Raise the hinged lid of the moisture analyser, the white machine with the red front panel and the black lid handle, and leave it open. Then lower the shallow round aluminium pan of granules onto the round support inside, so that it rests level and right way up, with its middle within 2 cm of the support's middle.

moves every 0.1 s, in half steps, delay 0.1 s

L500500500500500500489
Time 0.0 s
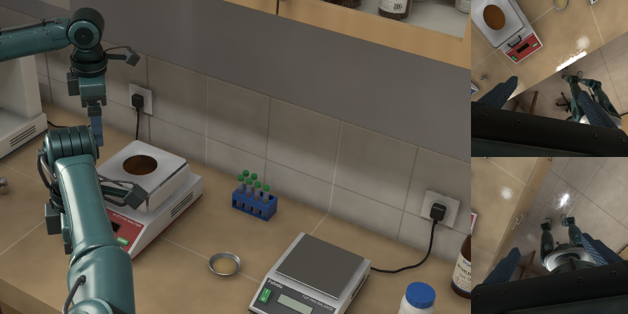C535 R451690443499600500524500403110e472647373 L437694549500600500525500403110e364660542

L497514507504504500500e493504500
L491534517509510499473e484510500
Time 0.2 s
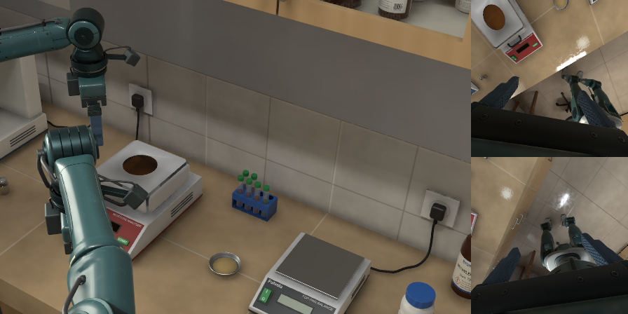C535 R451690443499600500524500403110e472647373 L436696549500600501524501403099e364660542

L485558530513518499500e474530507
L483578541520524498470e465552512
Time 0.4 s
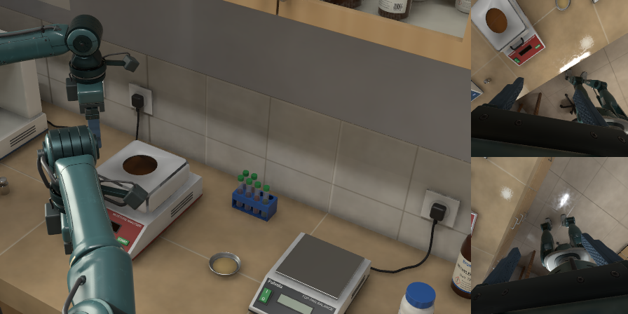C535 R451690443499600500524500403110e472647373 L434704554501600508515507401077e361663542

L482588544521528496500e462550507
L482590544523530495469e458524493
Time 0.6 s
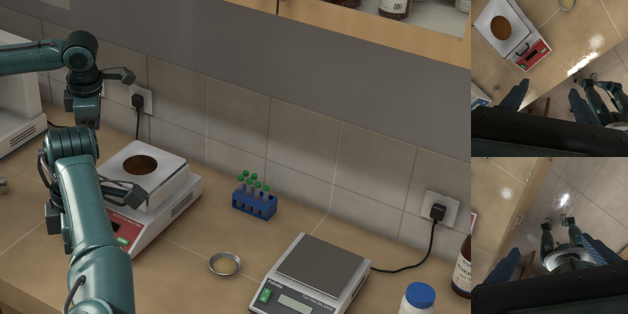C535 R451690444499600500524500403110e472647373 L433714559504599516505516401059e357669543

L482590544524530497500
L479590543522528498467
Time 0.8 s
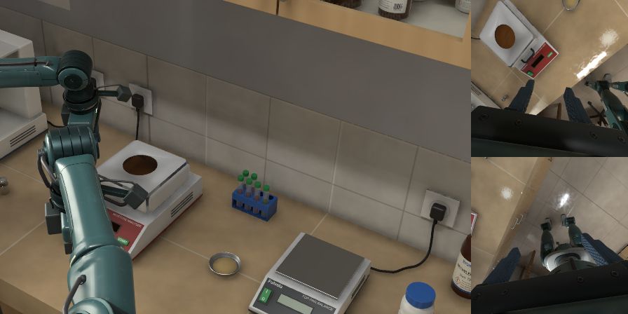C535 R451690443499600500524500403110e472647373 L431724564508597524494525403041e353669541

L482590544522528498500
L483590545523528495484
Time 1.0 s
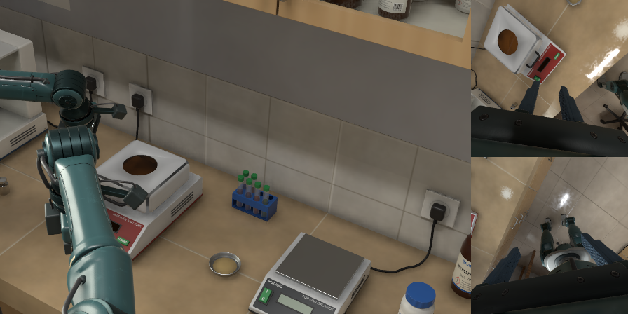C535 R451690443499600500524500403110e472647373 L429734569512594531484533407023e350668540

L485590544523528495500
L486586543523528495500
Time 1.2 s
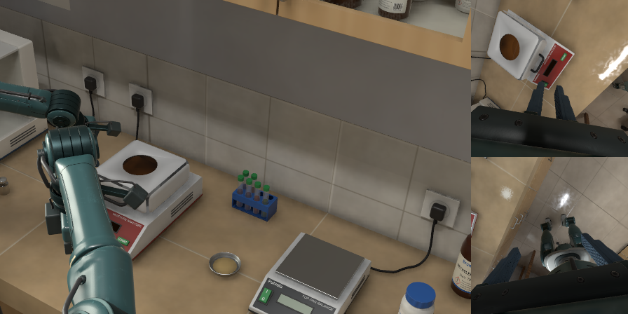C535 R451690443499600500524500403110e472647373 L428743574517591538475541412020e349668539

L491588547524528497500
L494590548524526497500
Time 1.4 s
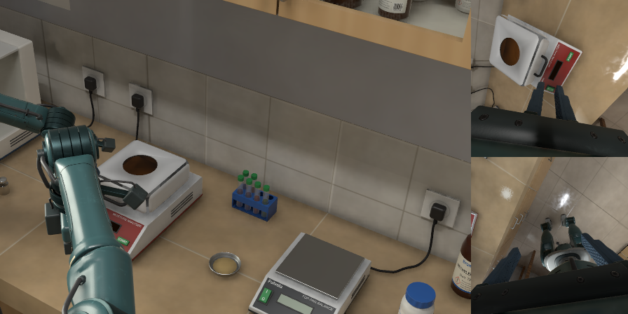C535 R451690443499600500524500403110e472647373 L427751578521588542468547418020e350669540

L500578542520524498500
L505560532515520498500
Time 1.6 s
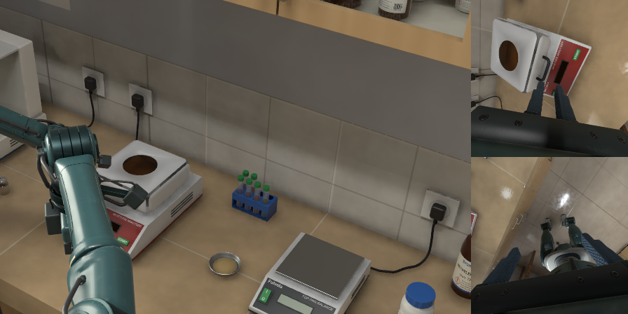C535 R451690443499600500524500403110e472647373 L427760583526584547461554425020e352672542

L506536522511512498500
L502514511
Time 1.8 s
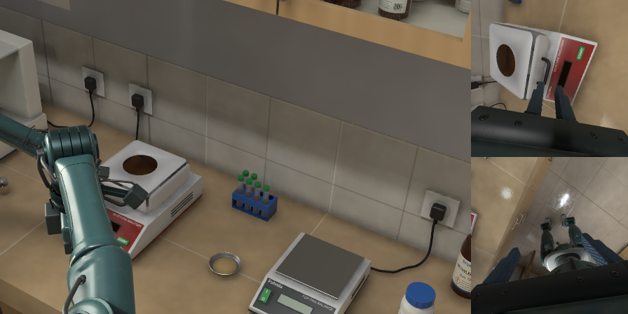C535 R451690443499600500524500403110e472647373 L428764586530582549458557430020e353674543

hold
hold
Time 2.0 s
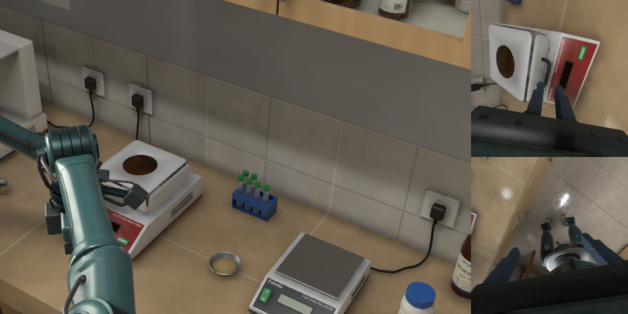C535 R451690443499600500524500403110e472647373 L428764586530582549458557430020e353674543

L505514511
L510530524
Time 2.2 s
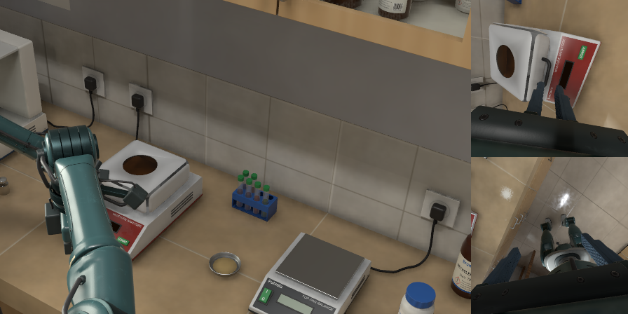C535 R451690443499600500524500403110e472647373 L428766587529582549458557430020e354675544

L517548536500498500500
L522554540
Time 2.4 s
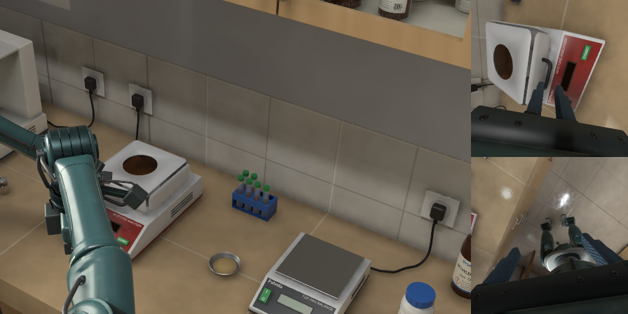C535 R451690443499600500524500403110e472647373 L430770590529582549459557429020e357680546

L518548534
L513534525
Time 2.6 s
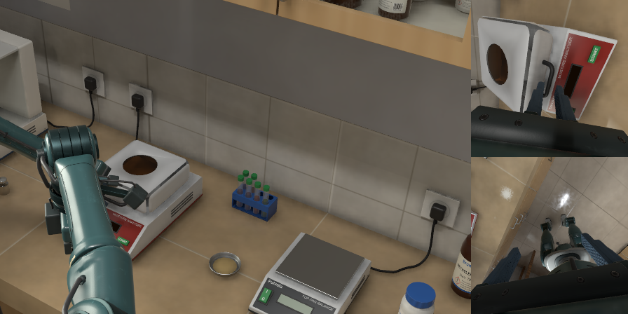C535 R451690443499600500524500403110e472647373 L432776594529582549459557429020e360685548

L509524515
L505514509
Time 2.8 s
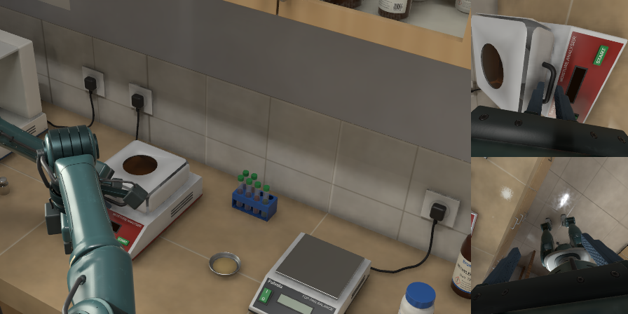C535 R451690443499600500524500403110e472647373 L433779596529582549459557429020e361687549

L502506503
hold
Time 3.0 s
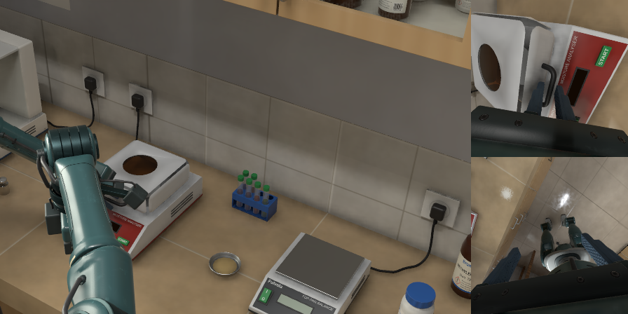C535 R451690443499600500524500403110e472647373 L433780597529582549459557429020e362688549

hold
L500500500500500500480
hold
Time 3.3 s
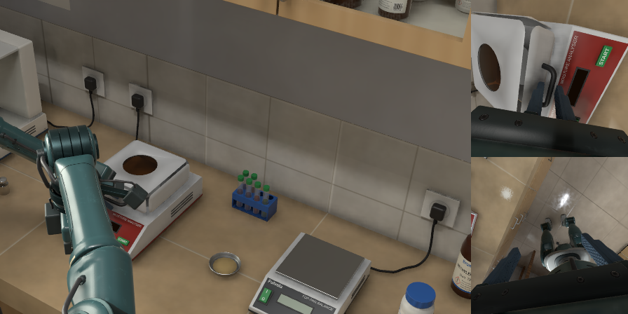C535 R451690443499600500524500403110e472647373 L433780597529582550459557429017e362688549

hold
hold
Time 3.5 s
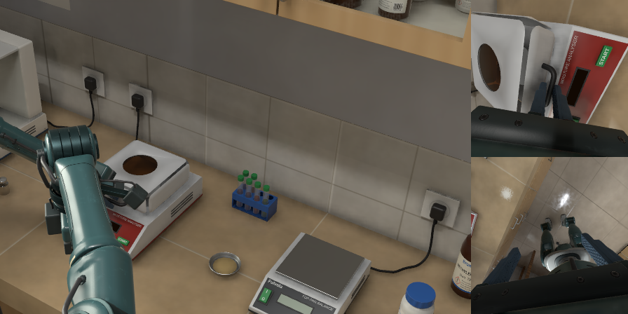C535 R451690443499600500524500403110e472647373 L433780597529582549459557429009e362688549

hold
hold
L501486502
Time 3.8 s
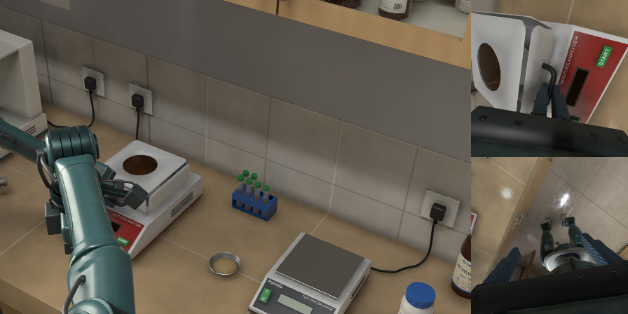C535 R451690443499600500524500403110e472647373 L433780597529582549460557429009e362688549

L503468505503500501500
L507444512506500499500
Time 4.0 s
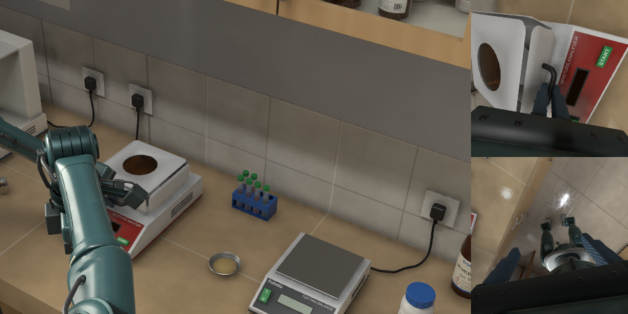C535 R451690444499600500524500403110e472647373 L433777597528582549459557428009e361687549

L511428519507502496500
L517418527510502494500
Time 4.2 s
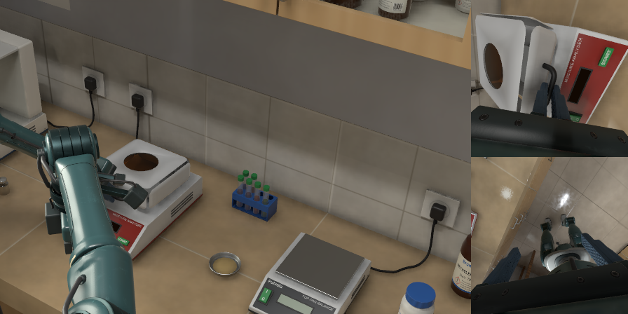C535 R451690443499600500524500403110e472647373 L434772598528582550460558429009e360684548

L520412537515502493500
L526412547516502492500
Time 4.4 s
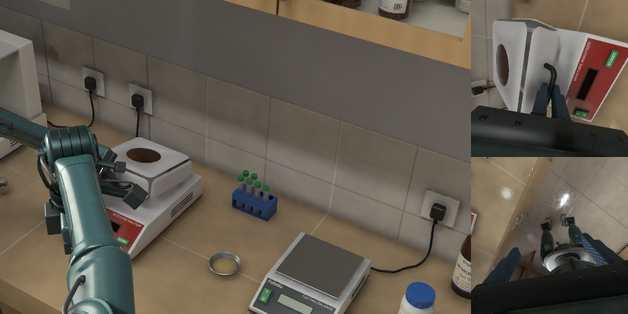C535 R451690443499600500524500403110e472647373 L435763600530579553461561431009e358681547

L529418552515502491500
L534424559517502490500
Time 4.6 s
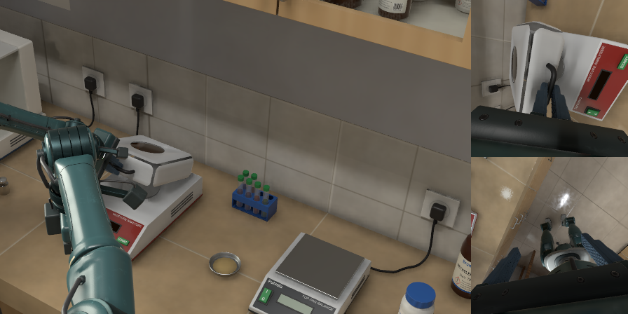C535 R451690443499600500524500403110e472647373 L438754605532576557463565434008e358681547

L537428564520502490500
L539438568520500490500
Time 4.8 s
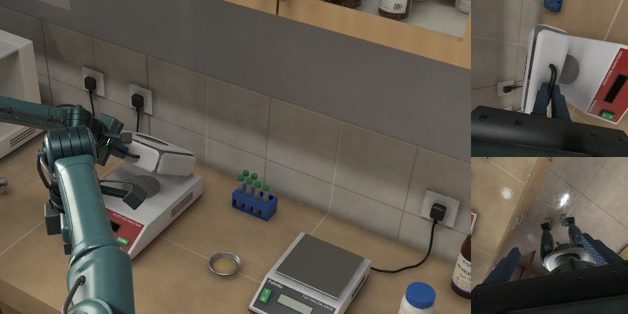C535 R451690443499600500524500403110e472647373 L442746611535571561465570438009e359682547

L542442573521500488500
L544450576522500487500
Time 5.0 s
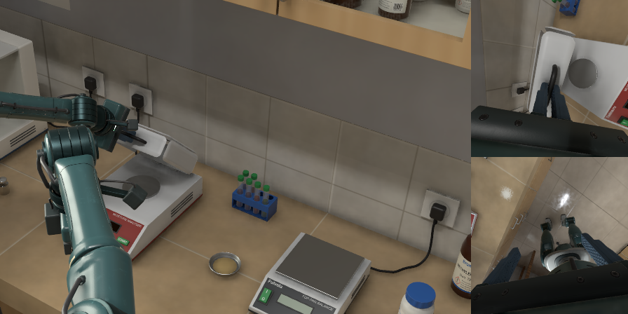C535 R451690443499600500524500403110e472647373 L447738620538564567468577445009e362686549

L545456578522500487500
L548466579522500487500
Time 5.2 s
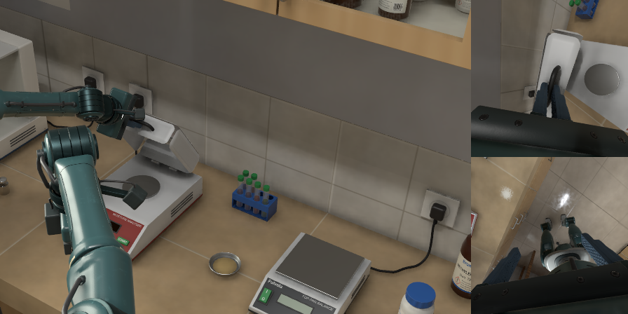C535 R451690443499600500524500403110e472647373 L451734627541559570470581449008e366692550

L550470582524500485500
L551478584526500484500
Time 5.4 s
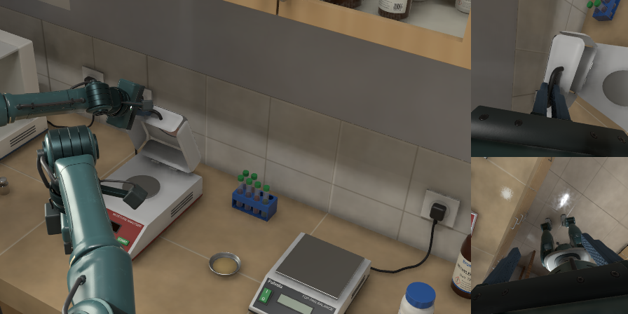C535 R451690443499600500524500403110e472647373 L457730638544549575475587458008e373699551

L550484582526498484500e588552498
L541490568522498487500e591538496
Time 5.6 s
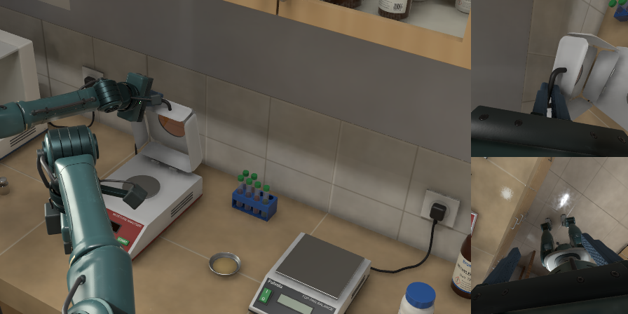C535 R451690444499600500524500403110e472647373 L461730645546542578478591464008e383705551

L534492556521500488500
L524490539514500489500
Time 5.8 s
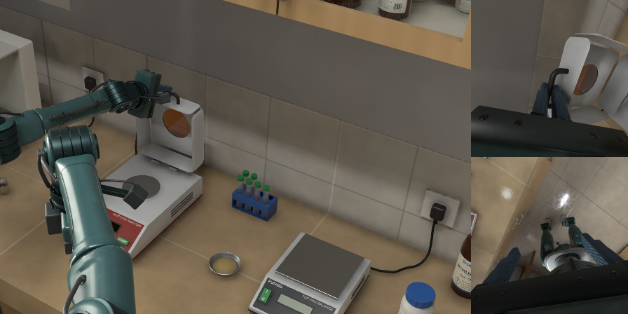C535 R451690444499600500524500403110e472647373 L465730652547535581482594470009e392708550

L515488524512500493500
L507484512
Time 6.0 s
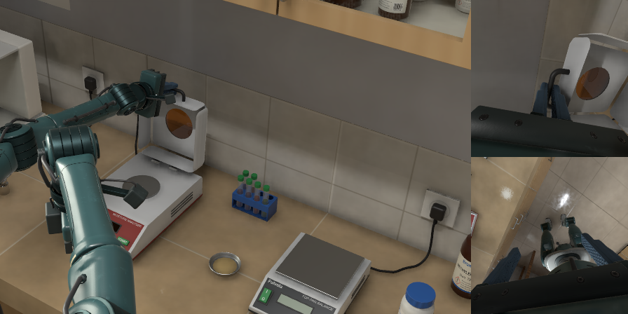C535 R451690444499600500524500403110e472647373 L467731655548531582484595473009e398709549

hold
hold
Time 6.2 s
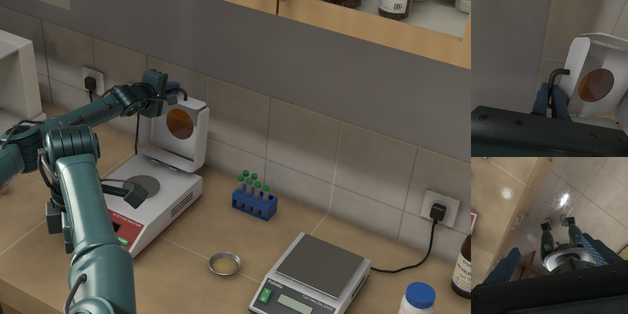C535 R451690444499600500524500403110e472647373 L468732656548530583485595475009e399709549

L502482499
hold
L502484499504500495510
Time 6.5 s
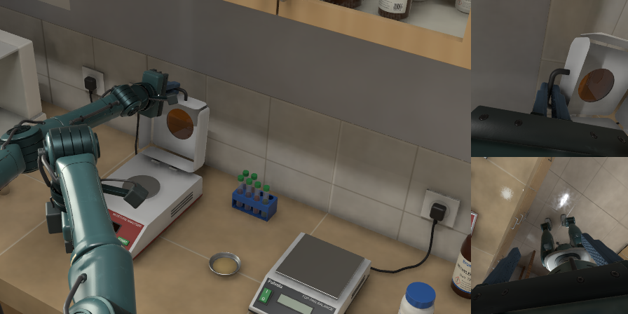C535 R451690444499600500524500403110e472647373 L468732656548530583485596475009e399709549

L500490500502500496504
L498502501502500499503
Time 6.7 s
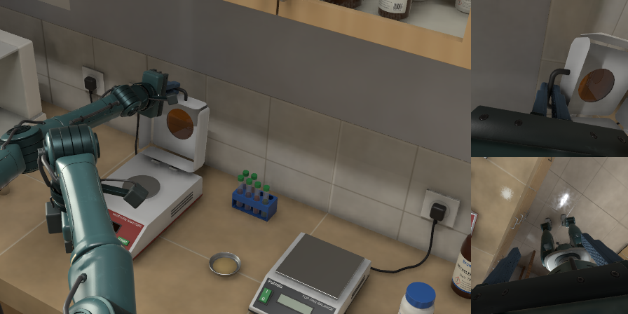C535 R451690444499600500524500403110e472647373 L468731656548528583486596475019e399709548

L498506501
hold
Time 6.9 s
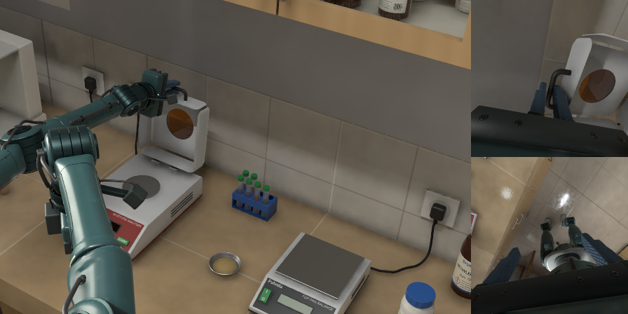C535 R451690443499600500524500403110e472647373 L467731657548528583486596476018e400709548

hold
L498504497
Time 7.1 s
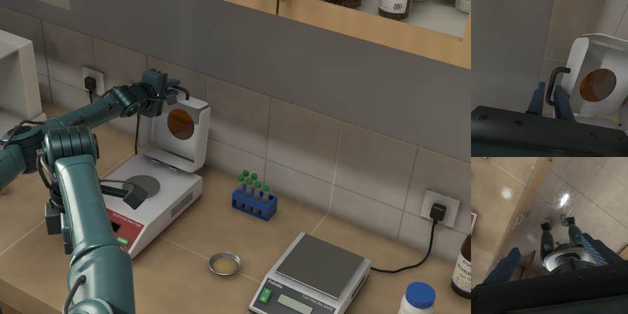C535 R451690443499600500524500403110e472647373 L467731657548528583486596476018e400709548

L490500480
L477494462497500499500
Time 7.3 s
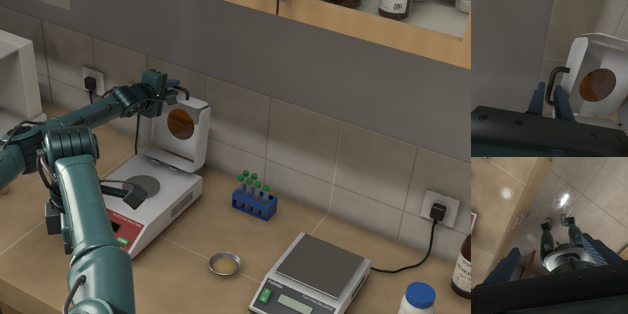C535 R451690443499600500524500403110e472647373 L467732656548528583486596476018e395710549

L470490439490498499500
L470494415478494499515
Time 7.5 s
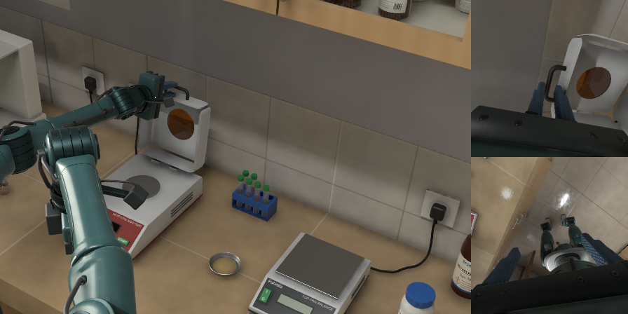C535 R451690443499600500524500403110e472647373 L464730651548529583487596475018e384709550

L486510403471492501500
L511530398463492501528
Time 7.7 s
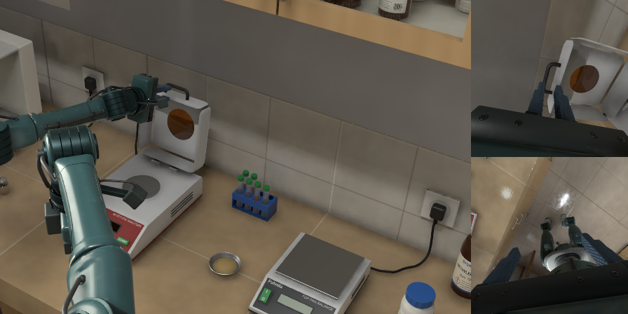C535 R451690443499600500524500403110e472647373 L461729641546535582488594467025e375703551

L533548400461492501500
L545556408461490501525
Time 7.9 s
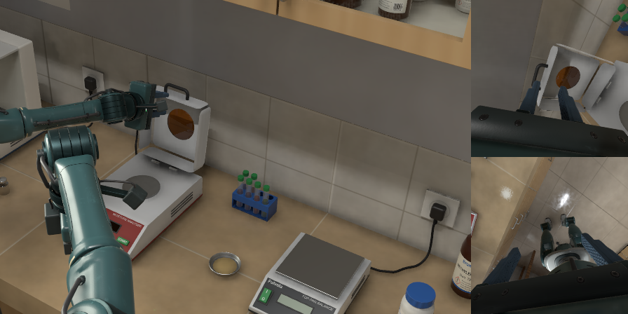C535 R451690443499600500524500403110e472647373 L464733630543546578489588454043e375703551

L552558412461490501500
L557558416463490501523
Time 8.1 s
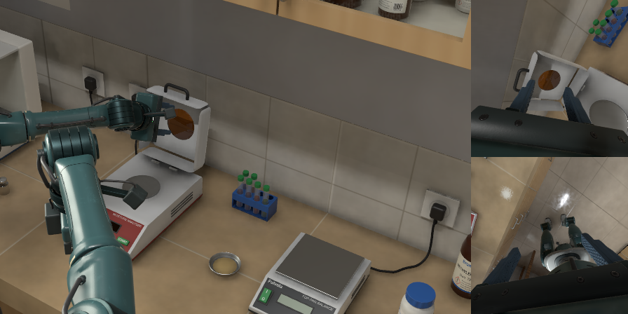C535 R451690443499600500524500403110e472647373 L469739620540557572491580441061e379707551

L561558419463492501500
L563560419462492499522e565538488
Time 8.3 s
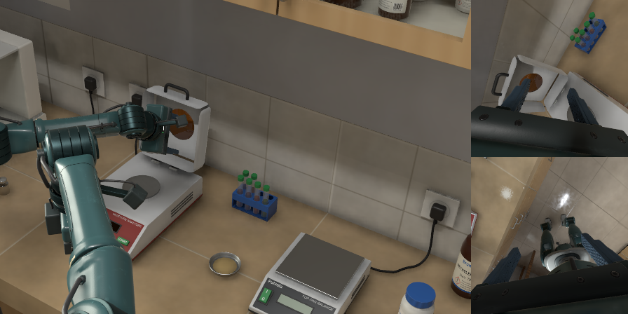C535 R451690443499600500524500403110e472647373 L477747609537569562493569428079e385712550

L561558423465490500500e566532486
L560558422465490500514
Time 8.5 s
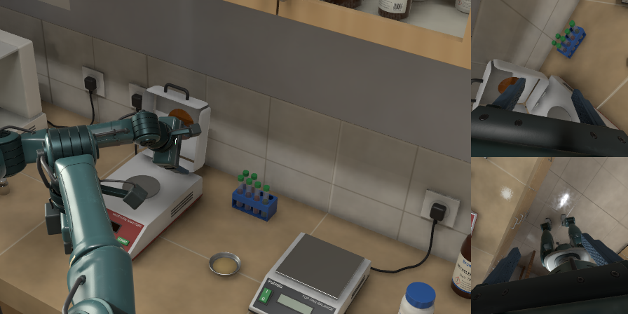C535 R451690443499600500524500403110e472647373 L482752603536575555496561421093e393716548

L560560422462490499500
L558564423462492499500
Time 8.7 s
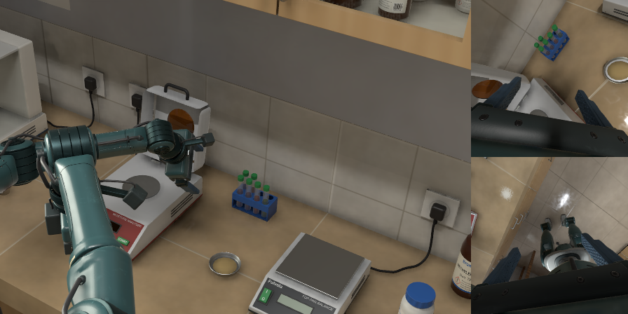C535 R451690443499600500524500403110e472647373 L488759594534582546499550413102e400719545

L558568425465492500500
L552572431465490500500
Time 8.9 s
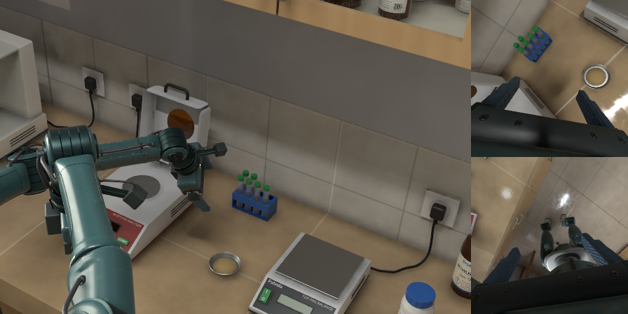C535 R451690443499600500524500403110e472647373 L496768584532589533502534406102e407723542

L548580436462490499500
L540588443462490499500
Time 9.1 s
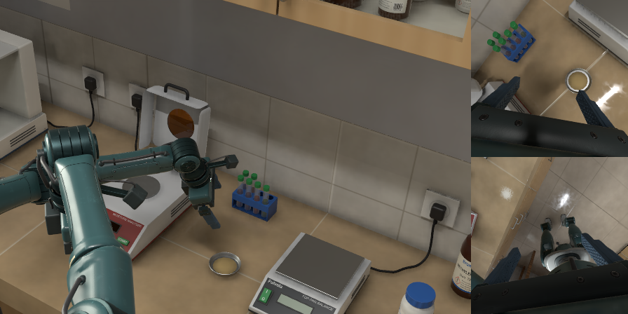C535 R451690443499600500524500403110e472647373 L500774578531592524505523403102e414725538

L529582459469492500500
L517568478477494500500
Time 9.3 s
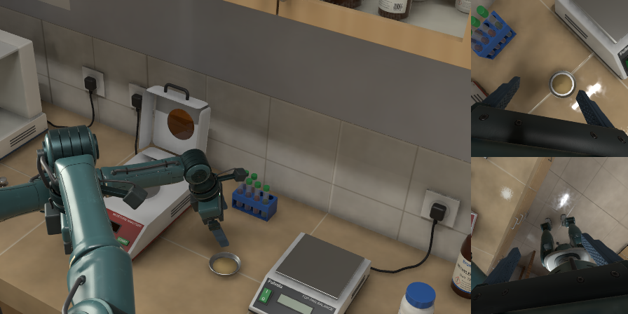C535 R451690443499600500524500403110e472647373 L504784572531594511509509401102e421727533

L506544491486496499500
hold
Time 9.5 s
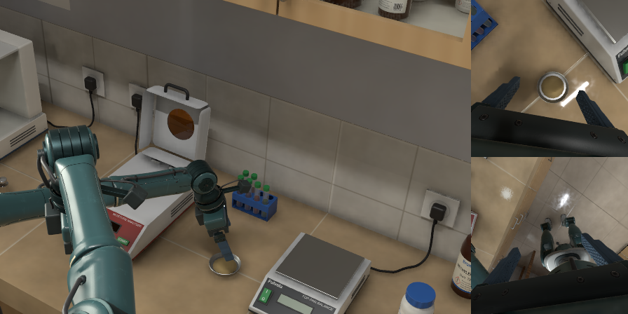C535 R451690443499600500524500403110e472647373 L506791570530595504511501401102e425727530

hold
hold
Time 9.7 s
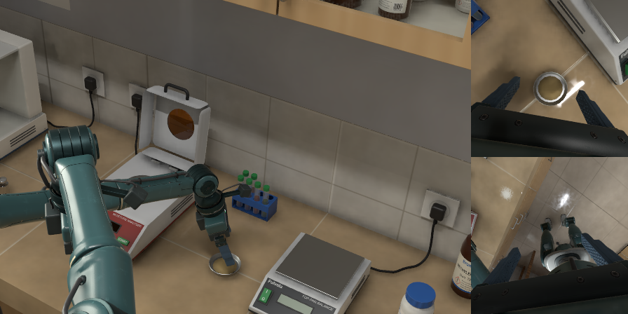C535 R451690443499600500524500403110e472647373 L506792569531595503511500401102e425727530

L498502501
L496512498
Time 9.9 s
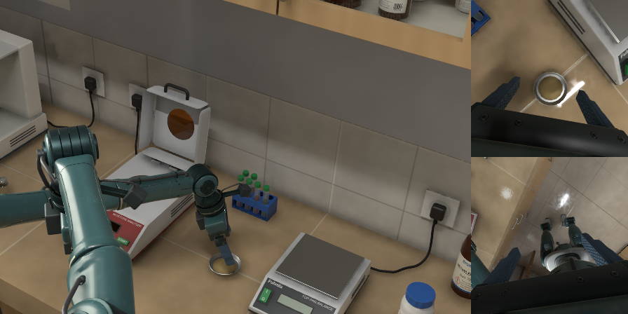C535 R451690443499600500524500403110e472647373 L505792570531595504511500401102e425727530

L494524494
L494540490
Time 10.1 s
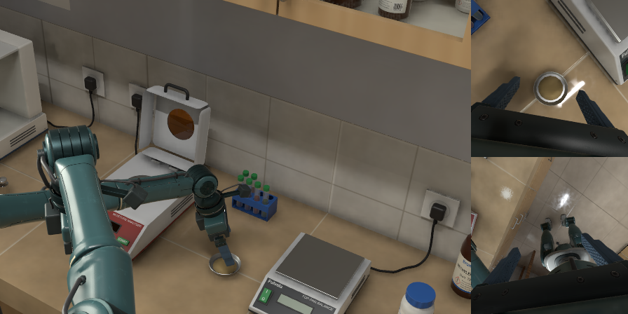C535 R451690443499600500524500403110e472647373 L505794569531595504511500401102e424729530

L493548488
L493542492
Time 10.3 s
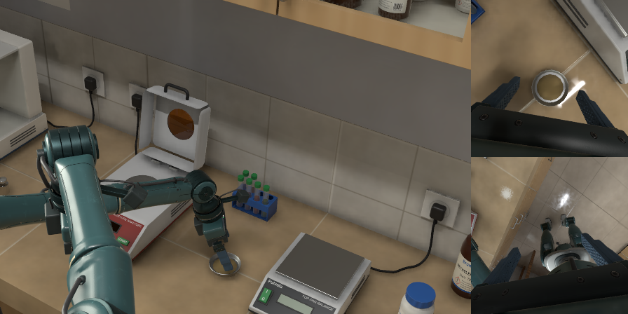C535 R451690443499600500524500403110e472647373 L504800568531595504511500401102e424731528

L496530500
L500518500
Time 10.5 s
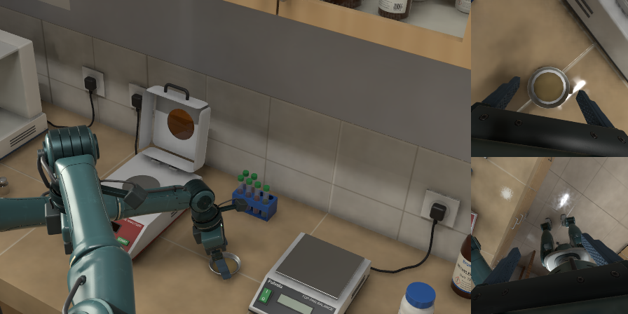C535 R451690443499600500524500403110e472647373 L503803567530595504511500401102e425731527

L502510499
hold
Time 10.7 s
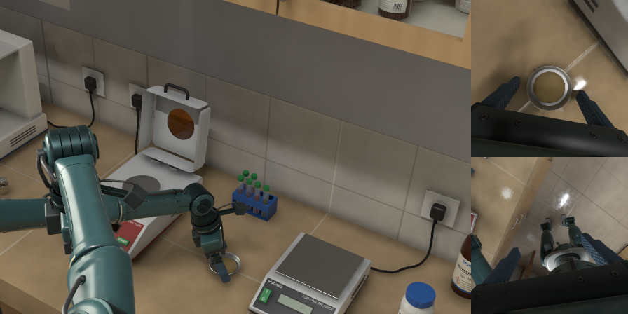C535 R451690443499600500524500403110e472647373 L503805567530595504511500401102e426731526

hold
hold
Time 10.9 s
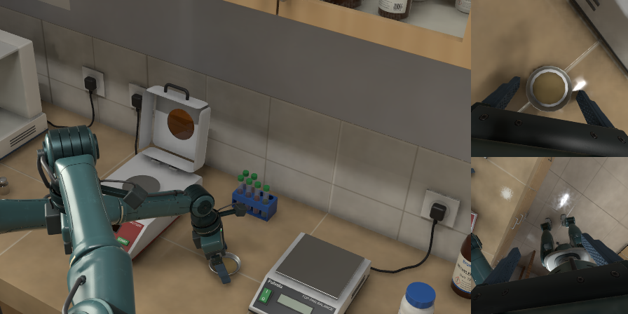C535 R451690443499600500524500403110e472647373 L504805567531595504511500401102e426731526

L500500500500500500468
hold
hold
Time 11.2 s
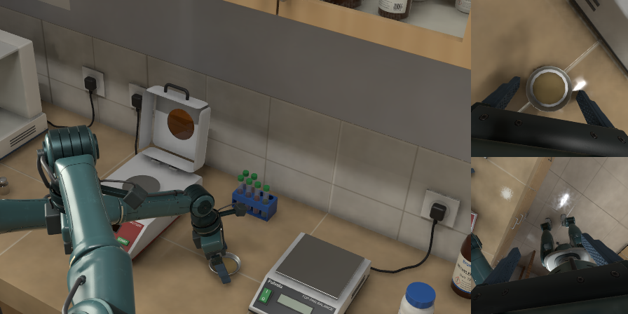C535 R451690443499600500524500403110e472647373 L504805567531595504511500401093e426731526

hold
L500500500
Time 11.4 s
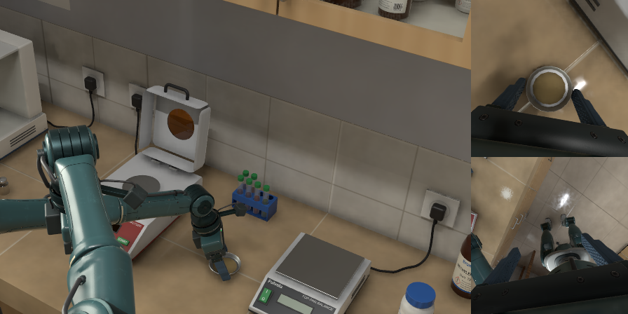C535 R451690443499600500524500403110e472647373 L504805567531595504511500401078e426731526

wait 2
L500500500500500500491
L500492500
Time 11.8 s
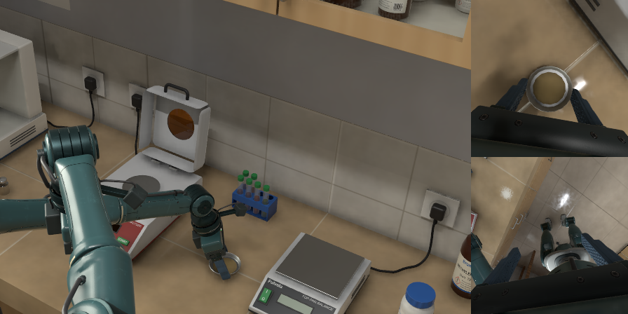C535 R451690443499600500524500403110e472647373 L504805567531595504511500401077e426731526

L500478500
L498460501
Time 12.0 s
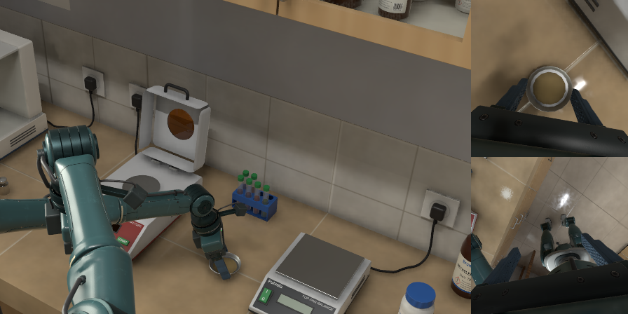C535 R451690443499600500524500403110e472647373 L504803567531595504511500401077e425731527

L499438498
L499444498
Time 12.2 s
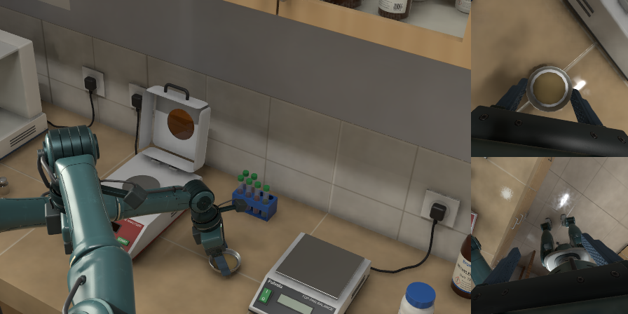C535 R451690443499600500524500403110e472647373 L504798568531595504511501401077e422731530

L499472498
hold
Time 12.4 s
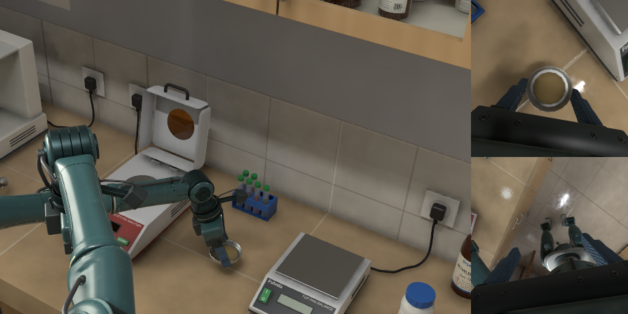C535 R451690443499600500524500403110e472647373 L503793567531595504511501401077e421730531

hold
hold
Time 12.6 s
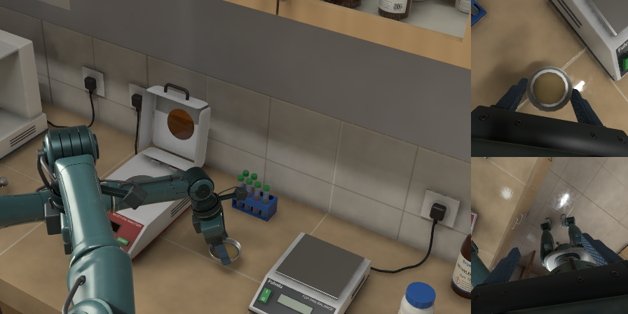C535 R451690443499600500524500403110e472647373 L504793567531595504511500401077e421730531

L487486513500492500500
L472472527500482500500
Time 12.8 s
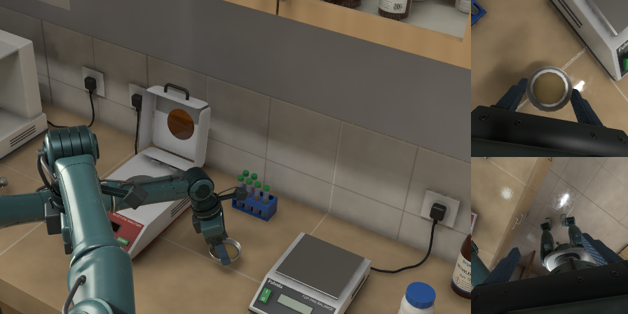C535 R451690443499600500524500403110e472647373 L503792568530595505513501401077e419730532

L455456541497472499500e453486535
L443446553497466499500
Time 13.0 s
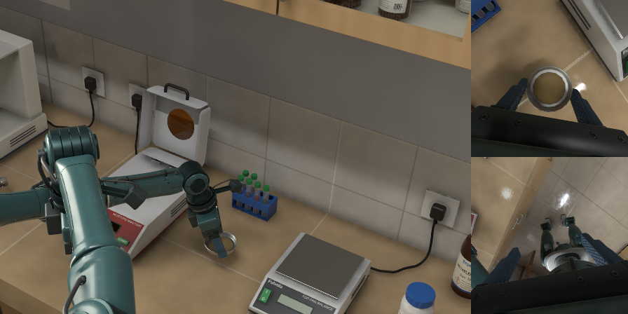C535 R451690443499600500524500403110e472647373 L496785574530595508527500404077e414729536

L434446561500464500500
L432452562500462500500
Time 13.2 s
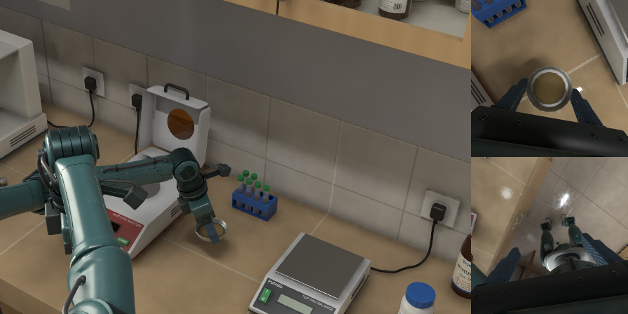C535 R451690443499600500524500403110e472647373 L491780580529595512537500407077e408727540

L430466566498462501500
L425476569498462501500
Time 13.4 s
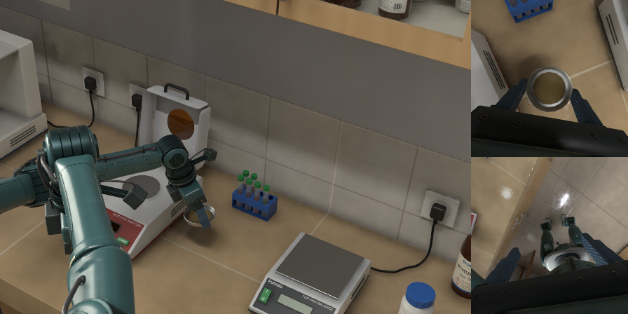C535 R451690443499600500524500403110e472647373 L483776587527595515550500413077e403725543

L422486573500462500500
L422494573500462500500
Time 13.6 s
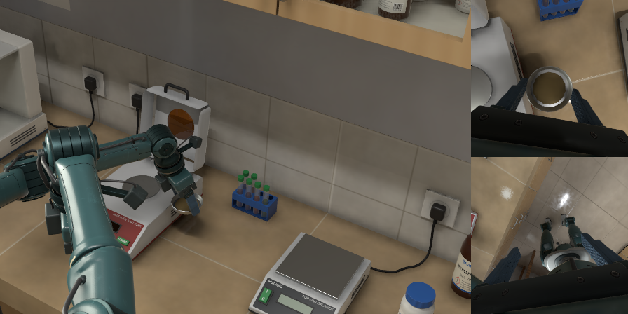C535 R451690443499600500524500403110e472647373 L473774596523595520565500424077e398723545

L421498574500462500500
L420500572502462499500
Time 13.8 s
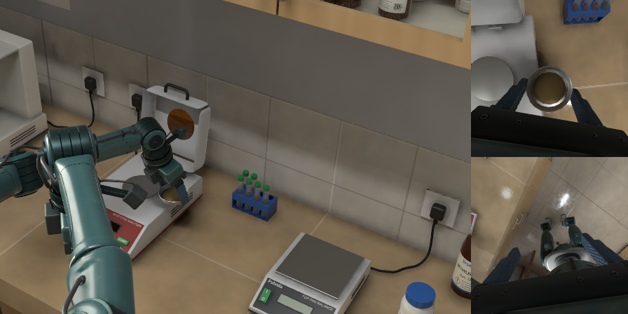C535 R451690443499600500524500403110e472647373 L466774602521595522573500431077e394722546

L420502572502462499500
L423508570501462502500
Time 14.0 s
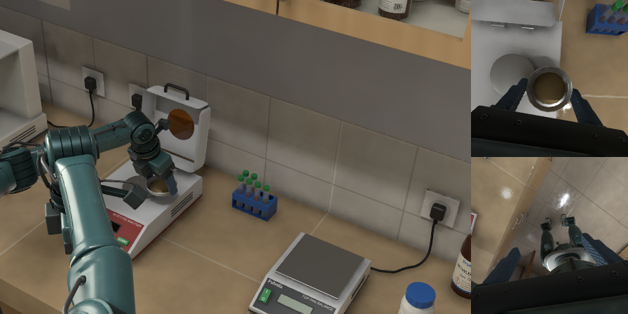C535 R451690443499600500524500403110e472647373 L457774610518595525582500442077e391720547

L437522559501466502500
L454534544500474500500
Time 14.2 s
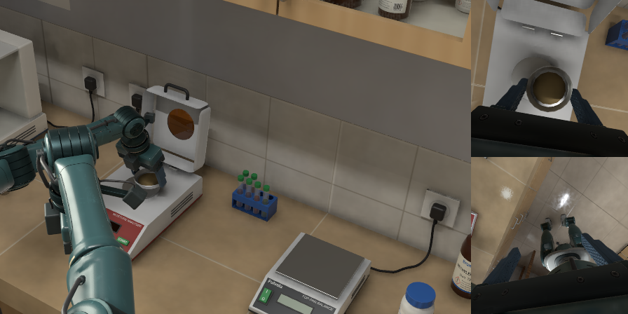C535 R451690443499600500524500403110e472647373 L449778618513595527590500456077e392720547

L475540524500486500500
L490536511
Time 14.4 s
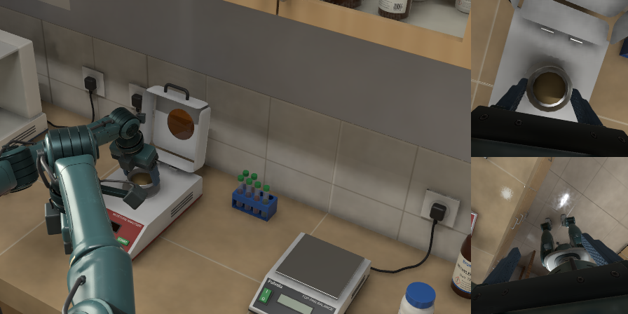C535 R451690443499600500524500403110e472647373 L447782620512595528591500460077e394721546

L497528502
L500518500
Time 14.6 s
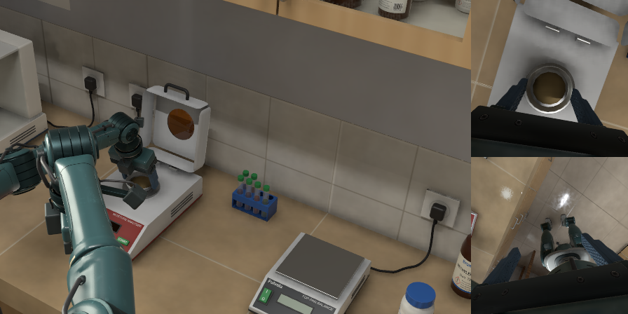C535 R451690443499600500524500403110e472647373 L447784620512595528591500460077e395722546

L500510500
L502508499500500500500
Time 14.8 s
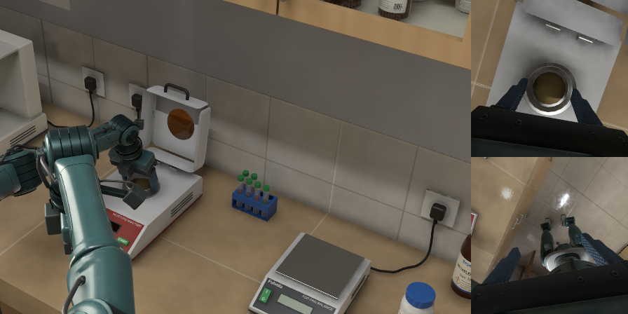C535 R451690443499600500524500403110e472647373 L447785620512595529591501460077e395722545

hold
hold
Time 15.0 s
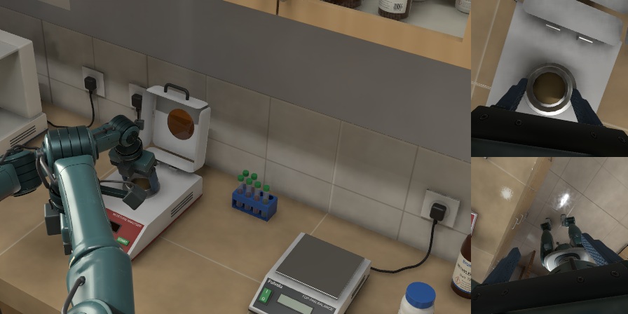C535 R451690443499600500524500403110e472647373 L447785620512595529592501460077e395722545

L499506498499500498515
hold
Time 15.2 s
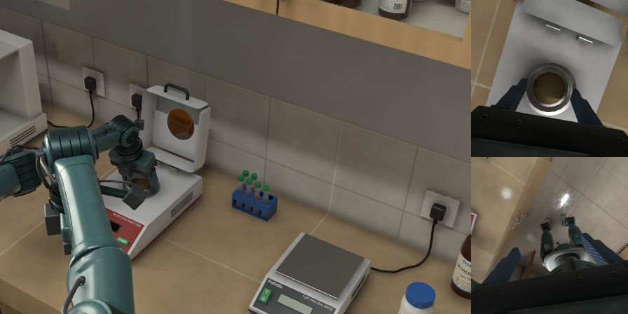C535 R451690443499600500524500403110e472647373 L446785620512595529592501460081e395722546

L502504499
hold
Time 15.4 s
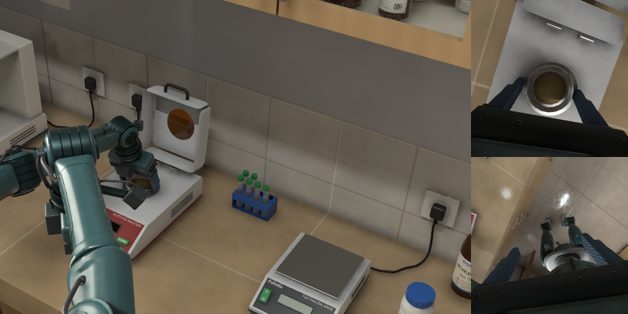C535 R451690443499600500524500403110e472647373 L446785620513595529592500460092e394722546

L502490499
L500472500
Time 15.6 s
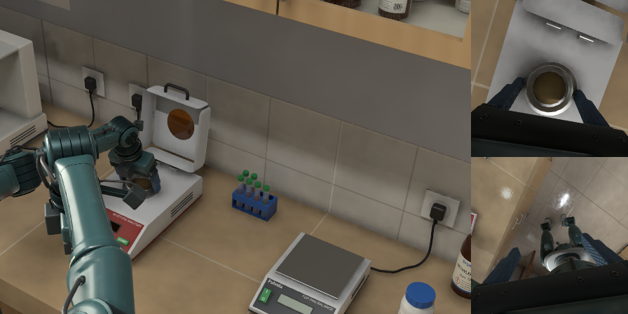C535 R451690443499600500524500403110e472647373 L447785620513595528592500460092e394722546

L492448491
L480428467e423462519
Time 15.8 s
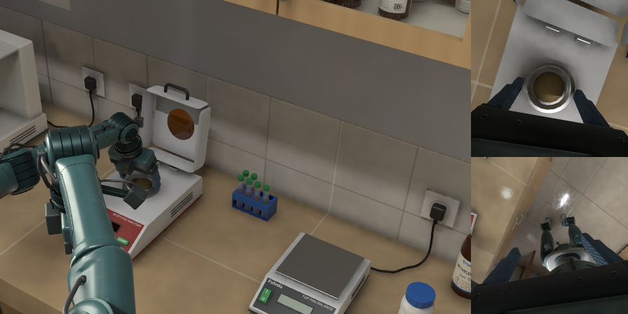C535 R451690443499600500524500403110e472647373 L446777619513595529592500460092e391720547

L466424448e397432523
L455434429497500499500e393394520
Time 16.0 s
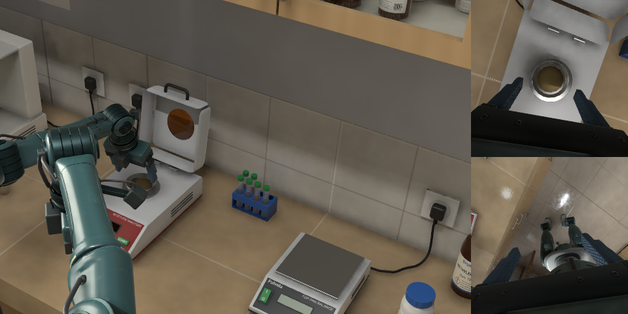C535 R451690443499600500524500403110e472647373 L442769613513595530592500460092e379714549

L456450424
L464462433496500500500
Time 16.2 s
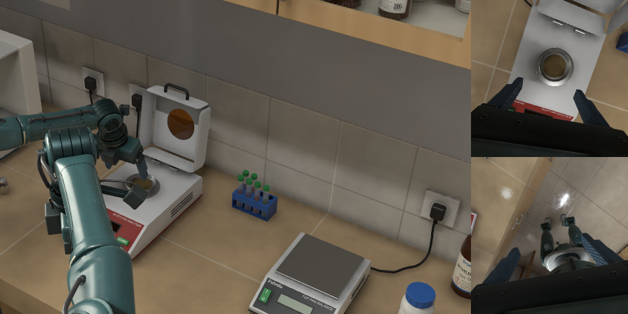C535 R451690443499600500524500403110e472647373 L438763605513595530591500459092e369699551

L475476454e482394494
L488490479
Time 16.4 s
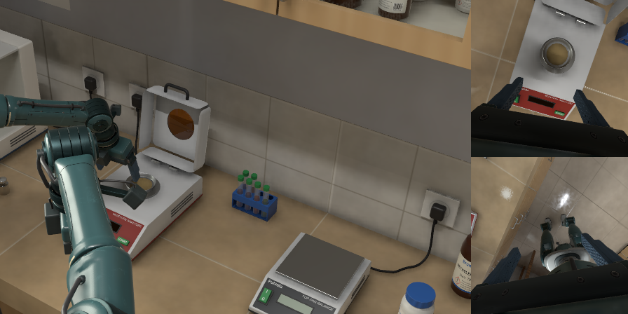C535 R451690443499600500524500403110e472647373 L436761601512595529591501459092e367686550

hold
hold
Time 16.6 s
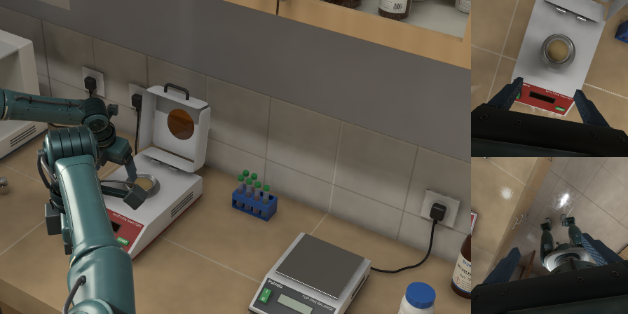C535 R451690443499600500524500403110e472647373 L435761601513595529591500459092e367685550

hold
hold
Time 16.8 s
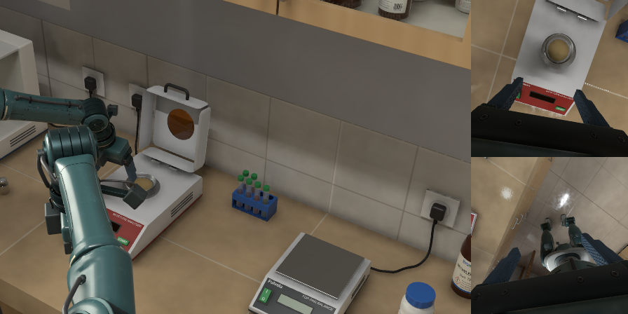C535 R451690443499600500524500403110e472647373 L435761601513595528591500459092e367685550

hold
hold
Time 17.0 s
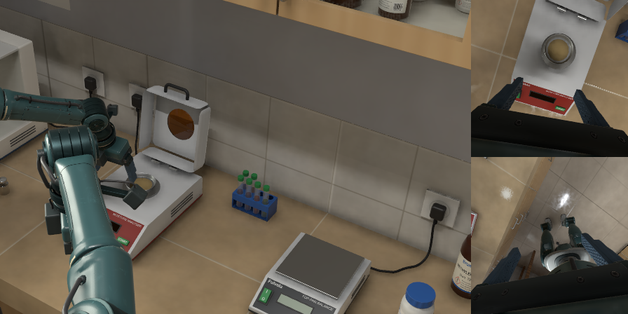C535 R451690443499600500524500403110e472647373 L435761601513595528591500459092e367685550

hold
hold
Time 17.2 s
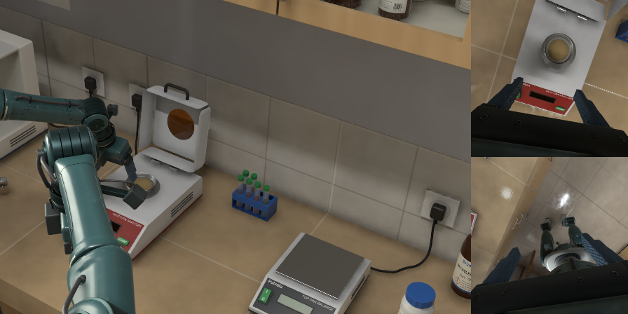C535 R451690443499600500524500403110e472647373 L435761601513595528591500459092e367685550

hold
hold
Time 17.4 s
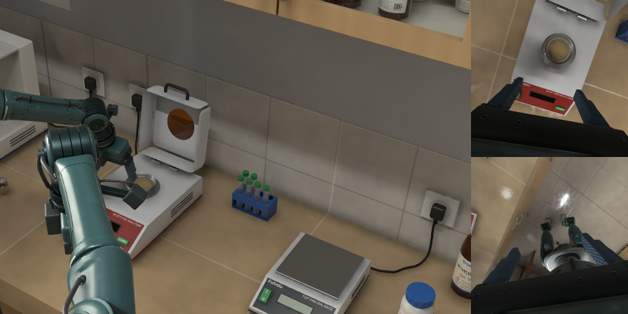C535 R451690443499600500524500403110e472647373 L435761601513595528591500459092e367685550

done
